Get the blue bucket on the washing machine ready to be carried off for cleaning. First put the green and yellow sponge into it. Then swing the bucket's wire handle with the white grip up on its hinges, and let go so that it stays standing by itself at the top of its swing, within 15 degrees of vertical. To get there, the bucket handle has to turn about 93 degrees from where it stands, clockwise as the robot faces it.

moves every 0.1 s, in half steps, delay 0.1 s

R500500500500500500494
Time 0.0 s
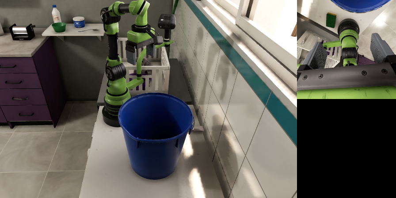C535 R499593448500600500432500427094

R504508505500502500500
R510522512501504502500
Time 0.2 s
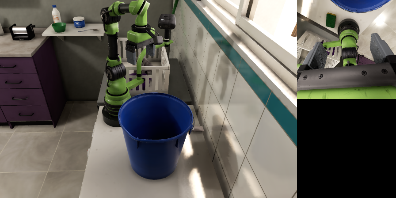C535 R499593448500600500432500427088

R520544523499508502500
R530568535497514505500
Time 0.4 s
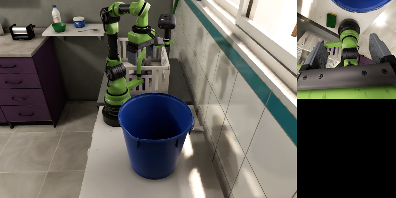C535 R500595449500600500431500427088

R538590549497518505500
R541606559498522507500
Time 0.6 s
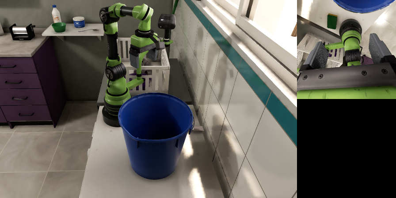C535 R502600451498600499429498430088

R539612565498524507500
R536616570498526507500
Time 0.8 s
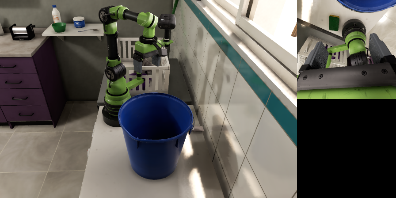C535 R506609456496600499425496434088

R531616574498526507500
R527618575498526507500
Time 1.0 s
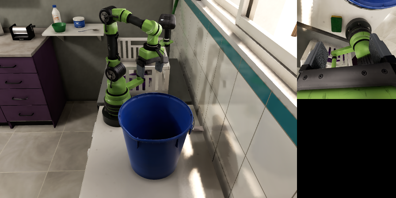C535 R509620463493600498420493441088

R522618577498524507500
R515620577498524507500
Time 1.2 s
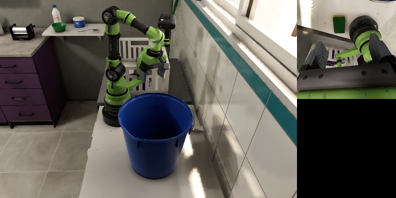C535 R511627467491600498417492445088

R508622573500522506500
R502626568500522506500
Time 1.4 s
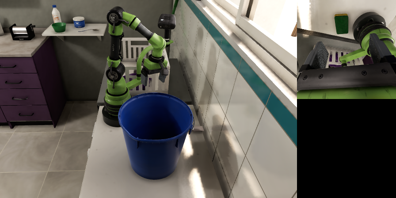C535 R512636473489599498414489450088

R496628562499520504500
R490630555499518504500
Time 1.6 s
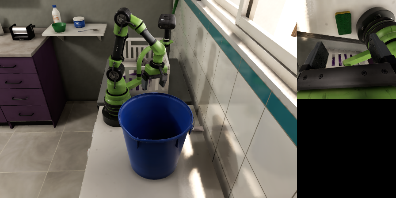C535 R513646478487599498412488455088

R487630546499514504500
R483628534499512502500
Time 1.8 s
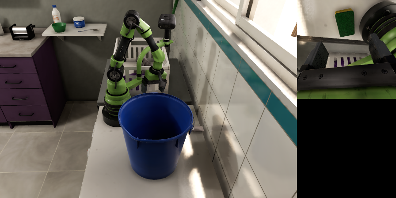C535 R512659483485599498409486460088

R484612524
R485590513
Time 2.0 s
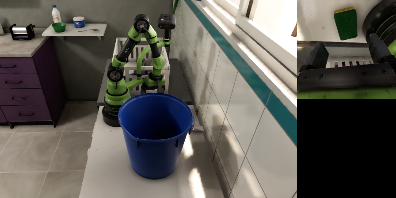C535 R511667485484599498409485462088

R492560507502502499500
hold
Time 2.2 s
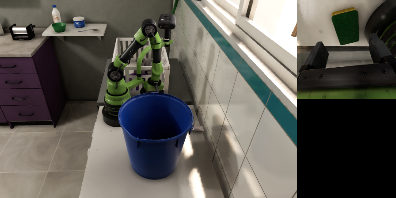C535 R509675486484599498408485463088

R498514501
R500504500500500500500
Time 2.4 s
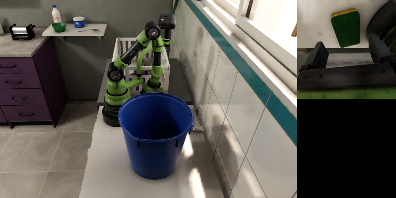C535 R509676486485599499408485463088

hold
R500500500
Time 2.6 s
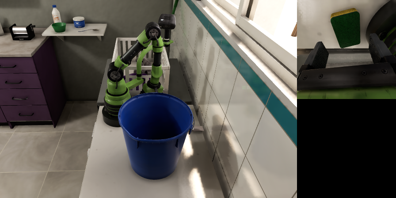C535 R509676486485599499408485463088

hold
hold
R498510499
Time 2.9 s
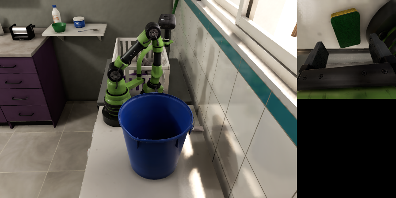C535 R509676486485599499408485463088

R496526499
R493552498
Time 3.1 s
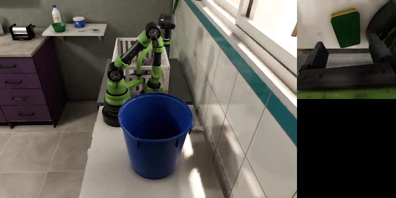C535 R509676486485599499408485463088

R489576497
R487582498
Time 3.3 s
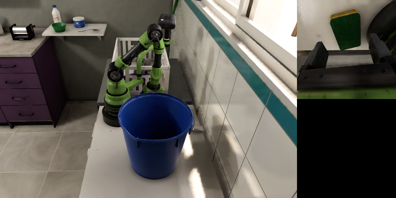C535 R509680486484599499408485463088

R487576498500498500500
R491554499
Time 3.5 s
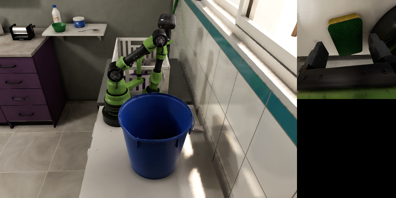C535 R508686486484599499408485463088

hold
hold
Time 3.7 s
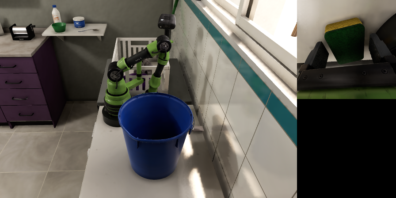C535 R507691486484599499408485463088

R500504500500500500460
hold
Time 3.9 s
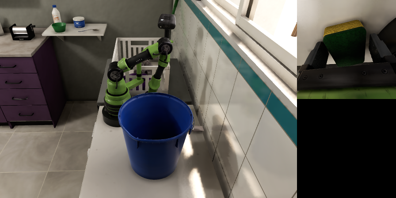C535 R507693486484599499409485462088

hold
hold
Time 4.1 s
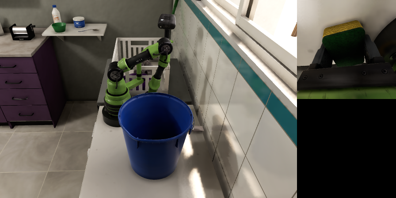C535 R507693486484599499408485463055

hold
hold
R502484499
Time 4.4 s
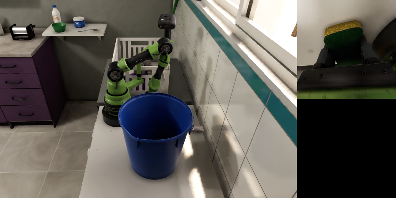C535 R507693486484599499409485463050

R506462500
R511428501
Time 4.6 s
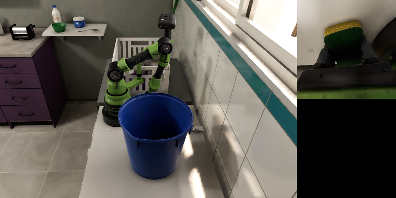C535 R507692486484599499409485463050

R517398501
R521374500
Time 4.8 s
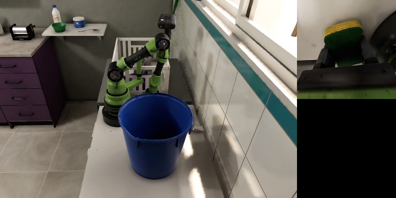C535 R508686486484599499408485463050

R522360497
R521354494500498500500
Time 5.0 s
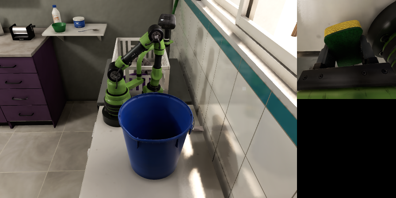C535 R510676486484599499408485463050

R522352489500496500500
R521352481502494499500
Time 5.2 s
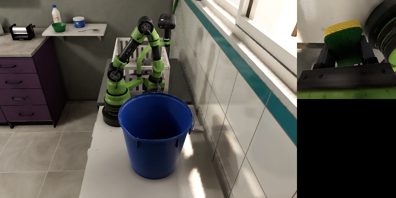C535 R511665486485599499409485462050

R523352472501492498500
R521356458501488498500
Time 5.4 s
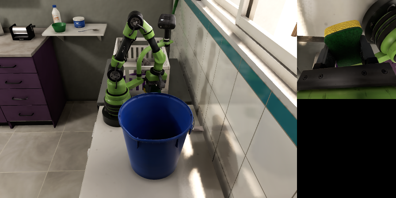C535 R513654484485599499409486460050

R518362442501484498500
R511374421501480498500
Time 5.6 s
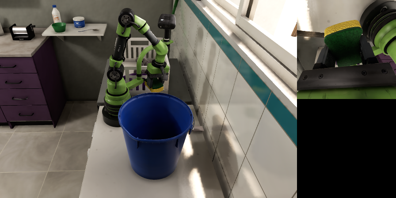C535 R515643481486599499410487457050

R504386405501474496500
R498406385502468493500
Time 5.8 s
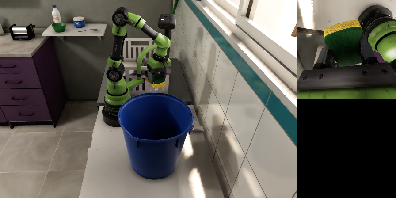C535 R516633475487599499413488453050

R499424373502464493500
R501444361502462493500
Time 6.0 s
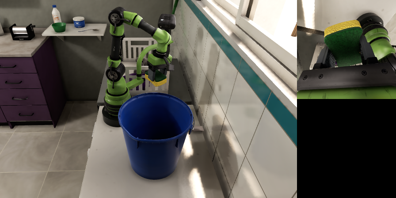C535 R516624464490599499418491443050

R507462353502460493500
R512476348502460493500
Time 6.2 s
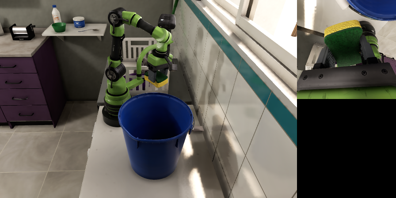C535 R516621456491600499423493437050

R513486345501460491500
R511496346501462491500
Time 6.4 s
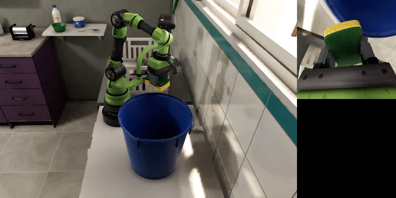C535 R517619445493600499430495429050

R507502345500464492500
R502506349500466494500
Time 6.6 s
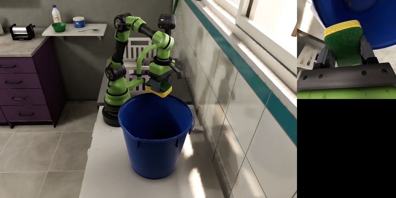C535 R518619433496600500437497422050

R496508357500468494500
R492508379501474496500
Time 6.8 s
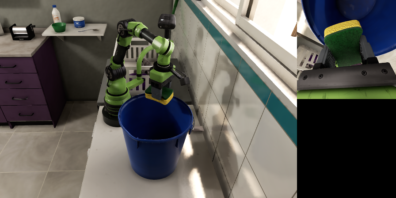C535 R518619421498600500444499417050

R490508407501480496500
R492506442
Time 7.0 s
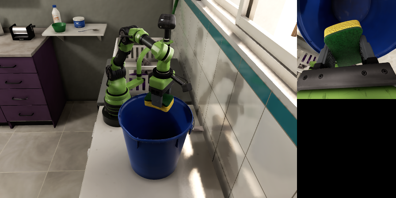C535 R518620412499600501450500413050

hold
hold
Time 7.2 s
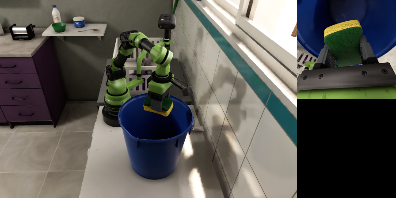C535 R517620408500600501453501412050

hold
hold
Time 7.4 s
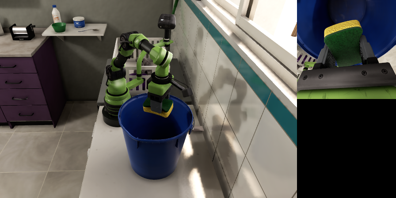C535 R517620407500600501453501412050

hold
R501516498
R503536495
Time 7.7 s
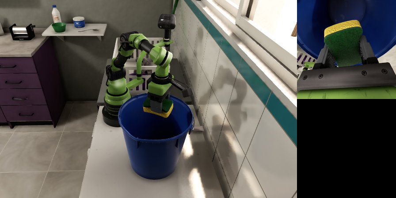C535 R517620407500600500453500412050

R504570493
R507598489
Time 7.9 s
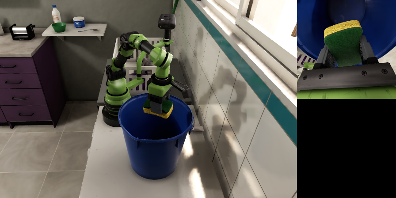C535 R517622407500600500453500412050

R507622489
R509634489
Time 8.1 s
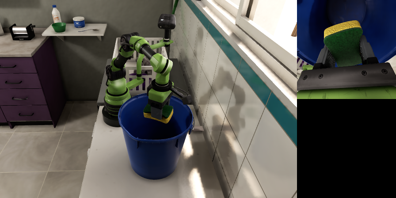C535 R517629406500600500453500411050

R507642489
R505644490
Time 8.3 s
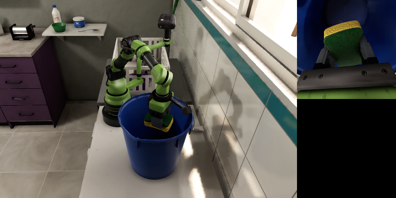C535 R518639405500600501453500412050

R504644493
R503644495
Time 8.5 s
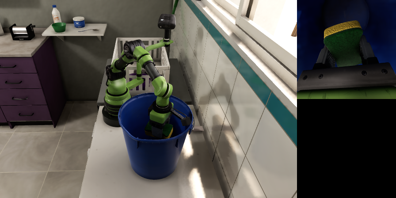C535 R519650404500600501453500412050

R501644498
R500640500
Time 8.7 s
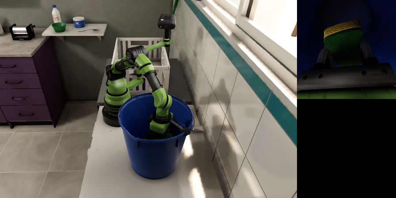C535 R519662403500600501453501412050

R501626502
R500606500
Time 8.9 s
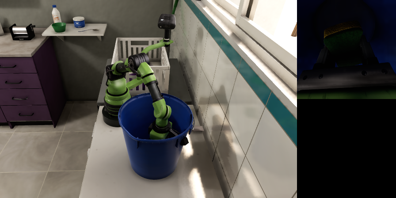C535 R519675403500600501453501412050

R500584500
R500564500498498501530
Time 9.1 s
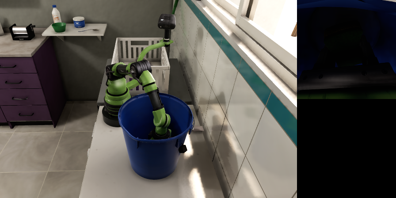C535 R519682403500600501453501412050

R500540500
hold
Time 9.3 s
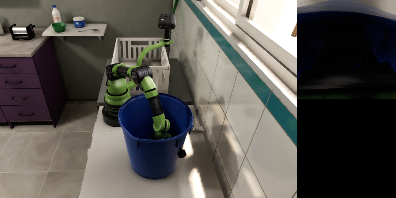C535 R519688403500600500453500412057

R500508500500500500500
hold
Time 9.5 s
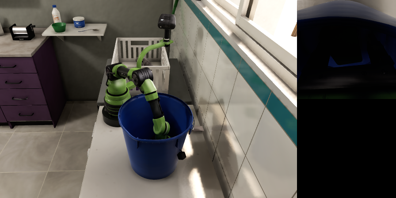C535 R519690403500600500454500411080

hold
hold
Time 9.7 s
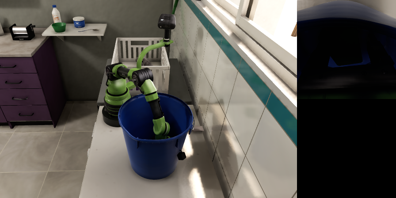C535 R519690403500600500454500411080

R500482500
R500462500
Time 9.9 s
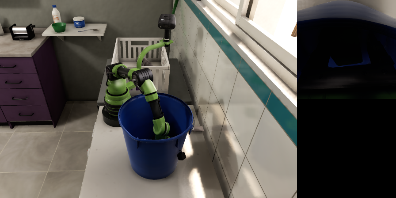C535 R519690403500600500454500411080

R500426500
R498398501498500501500
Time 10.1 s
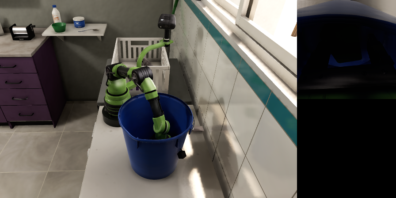C535 R519687403500600500454500411080

R496374501494500502500
R497362503490500503500
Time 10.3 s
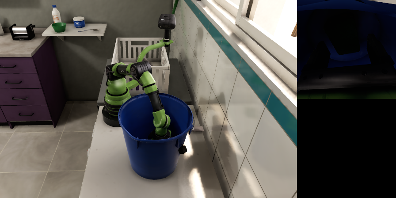C535 R519679403500600499454499411080

R495356506485498505500
R494352508483498505500
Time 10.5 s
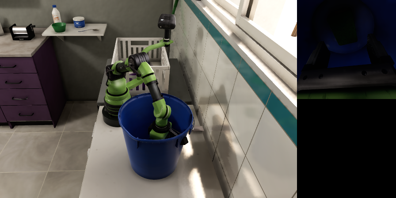C535 R519668403499600497454497411080

R496352514479498506500
R498354521475498508475
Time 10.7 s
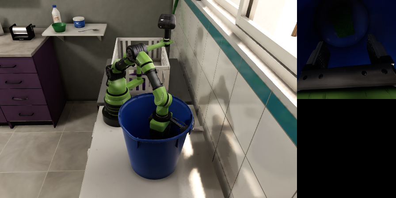C535 R518657404498600492455492411080

R505358536469498509500
R510364551466498511500
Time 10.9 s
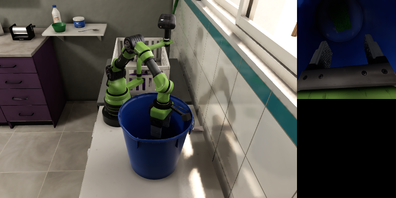C535 R518645406496599485455485412059

R517374568460498512500
R523388583456496514500
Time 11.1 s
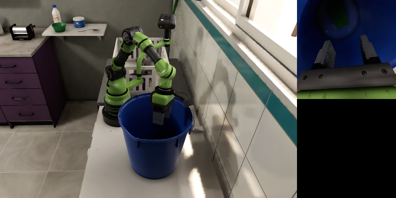C535 R519635410493597476457475413055

R529406596454496514500
R534426603452496515500
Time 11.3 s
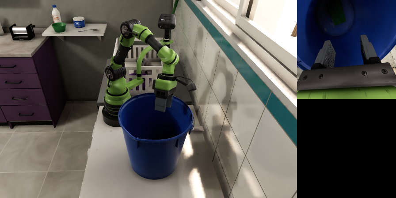C535 R521626416490593464459464417055

R539450605450496515500
R543474606450496513500
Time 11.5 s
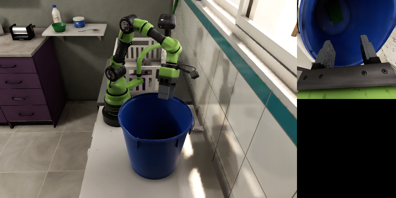C535 R524620424486587453461452421055

R547500605450494513500
R546522601454494512500
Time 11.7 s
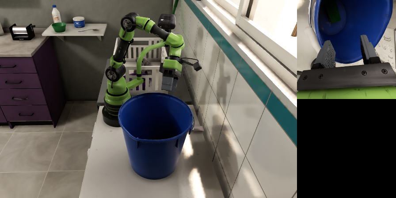C535 R527618432483580442464440428055

R540534584461496510500
R530534564471496507500
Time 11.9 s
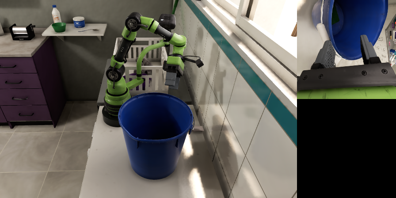C535 R531621442481569430468428438055

R521526540
hold
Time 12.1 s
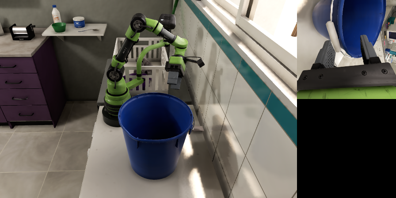C535 R533623445481564426470424442055

hold
hold
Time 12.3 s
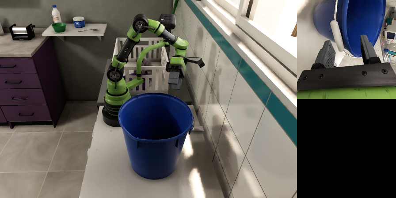C535 R534624446481563425470424443055

hold
hold
R496514493
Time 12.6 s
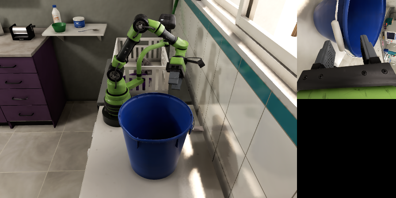C535 R534624447481563425470423443055

R491530484
R482552468
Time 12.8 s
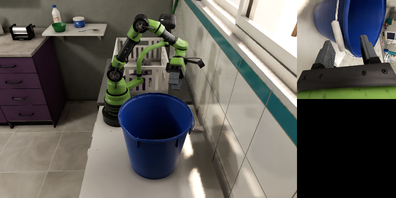C535 R534625446481563425470423443055

R476564455
R473562452
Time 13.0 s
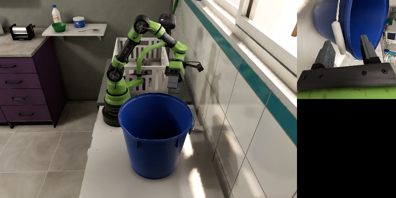C535 R532629444481563425470423443055

R477548459
R484524474502500499500
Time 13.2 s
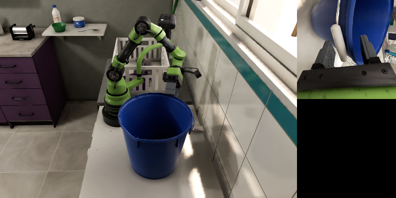C535 R530634440481563425470423443055

R491500486504500499500
R496476495509500495500
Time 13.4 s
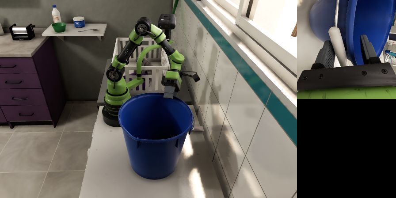C535 R529636437481564425470424442055

R499460498514500491500
R499446496522500489500
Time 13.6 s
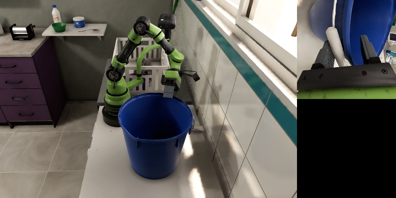C535 R529634437482566427469425441055

R497438490526500488500
R493426485520500490500
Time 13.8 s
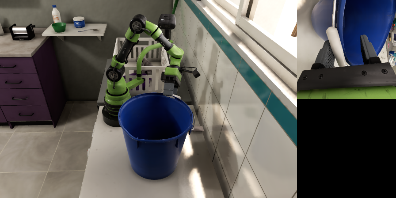C535 R529629437484572432467432435055

R490420482512500492460
R489420478507500496500
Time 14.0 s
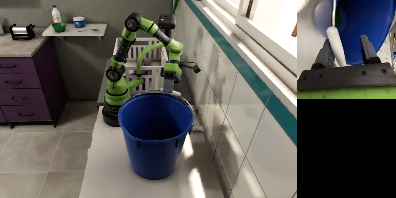C535 R528624436486575435465435433055

R487426479505500496500
R485436473515500493500
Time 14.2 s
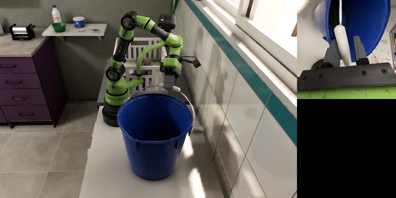C535 R527618434487576437464437431021

R484444469527500487500
R482452464536500482500
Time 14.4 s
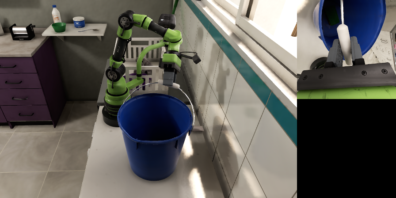C535 R526613432488579440463440429020

R480456462542500479495
R479460458541500477500
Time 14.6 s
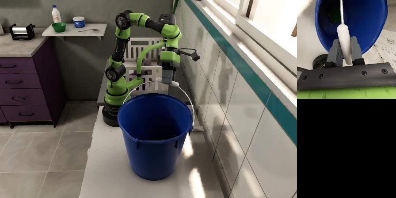C535 R524609429493587451459453422020

R478464456541500477500
R477468453541500477500
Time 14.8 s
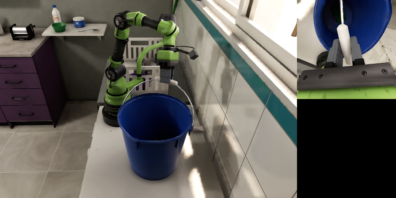C535 R523606426498591459457462418020

R476472451541500477500
R476476451543500476500
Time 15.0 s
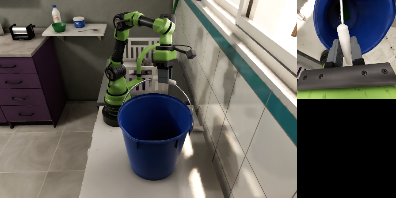C535 R521604423503595470455475414020

R474480449544500478500
R473486448544498478500
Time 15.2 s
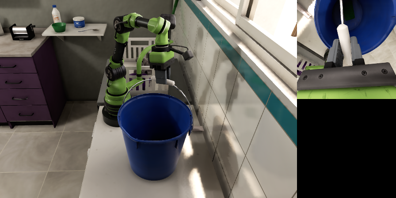C535 R519602419509598482454488412020

R473490448542498479500
R478494455536500481500
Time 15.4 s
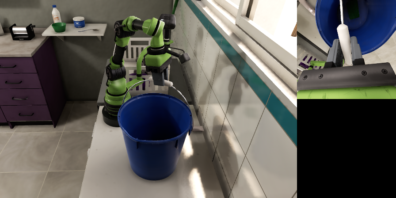C535 R517601415515599494454502411020

R482498464526500484500
R489500476517500488500
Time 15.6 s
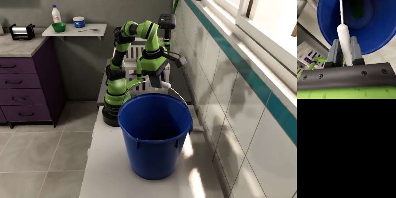C535 R515600412521598504454513412020

R494500487509500495500
hold
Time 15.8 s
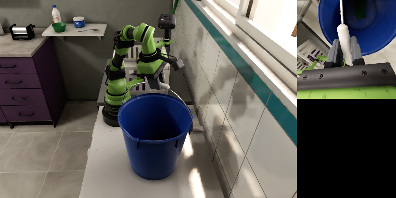C535 R514600410524597508455519413020

hold
hold
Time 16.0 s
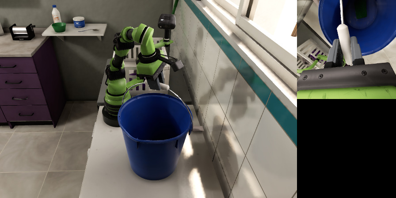C535 R514600409525596509455520413020

hold
R502502499498500501525
hold
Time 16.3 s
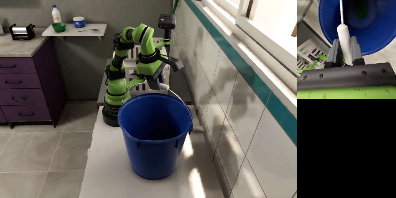C535 R514600409524597509455520413020

hold
R500500500500500500500
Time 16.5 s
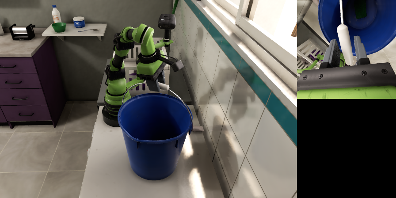C535 R514600409524597509455519413043

R498498501500500500540
R492486502500500500540
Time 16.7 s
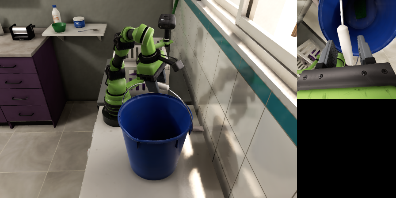C535 R514600409524597509455519413045

R483470507499500498528
R462452520498500494500
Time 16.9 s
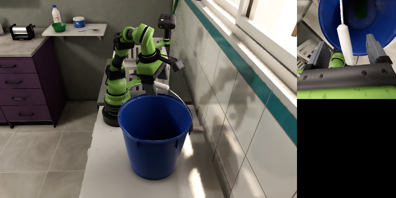C535 R514600409524597509455519413085

R441438533496500493500
R421434543495500491500
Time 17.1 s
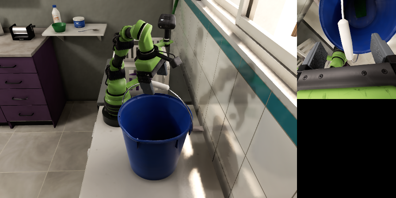C535 R512597410525596508455519413094

R412436548495500491500
R421450543495500491500
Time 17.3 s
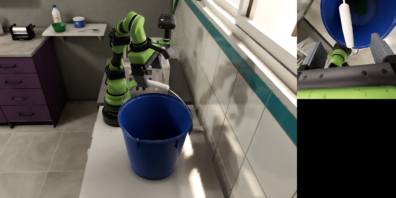C535 R506591413527596507456519412094

R437462534
R461478523
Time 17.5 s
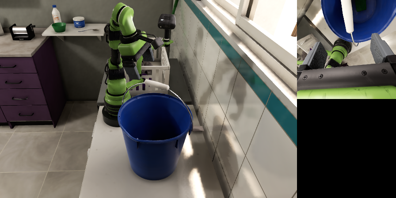C535 R500587417530595506456519412094

hold
hold
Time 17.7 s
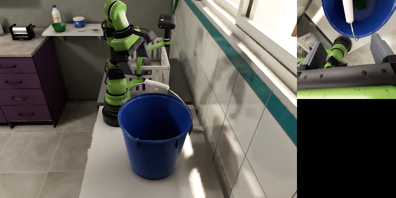C535 R496584419531595505456519412094

hold
hold
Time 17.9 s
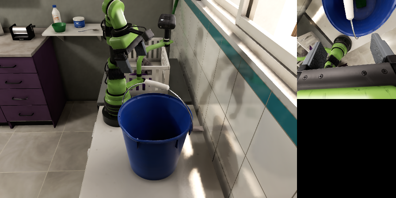C535 R495584420531595505456519412094

hold
hold
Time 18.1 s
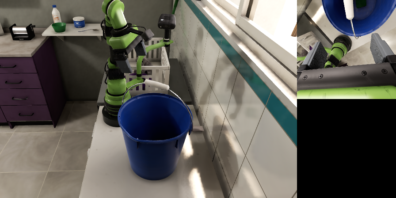C535 R495584420531595505456519412094

hold
hold
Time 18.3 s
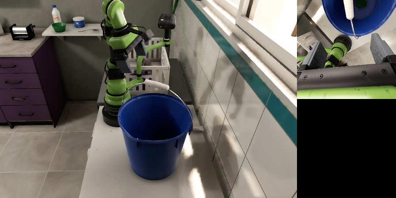C535 R495584420531595505456519412094

hold
hold
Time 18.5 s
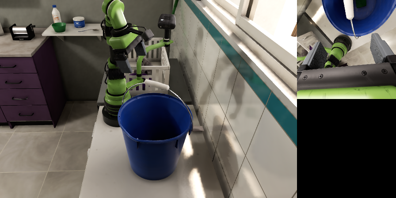C535 R495584420531595505456519412094

hold
hold
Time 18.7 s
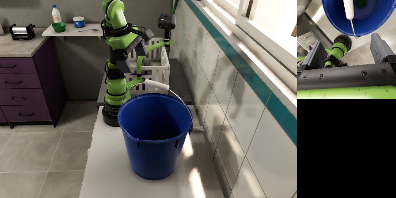C535 R495584420531595505456519412094

done
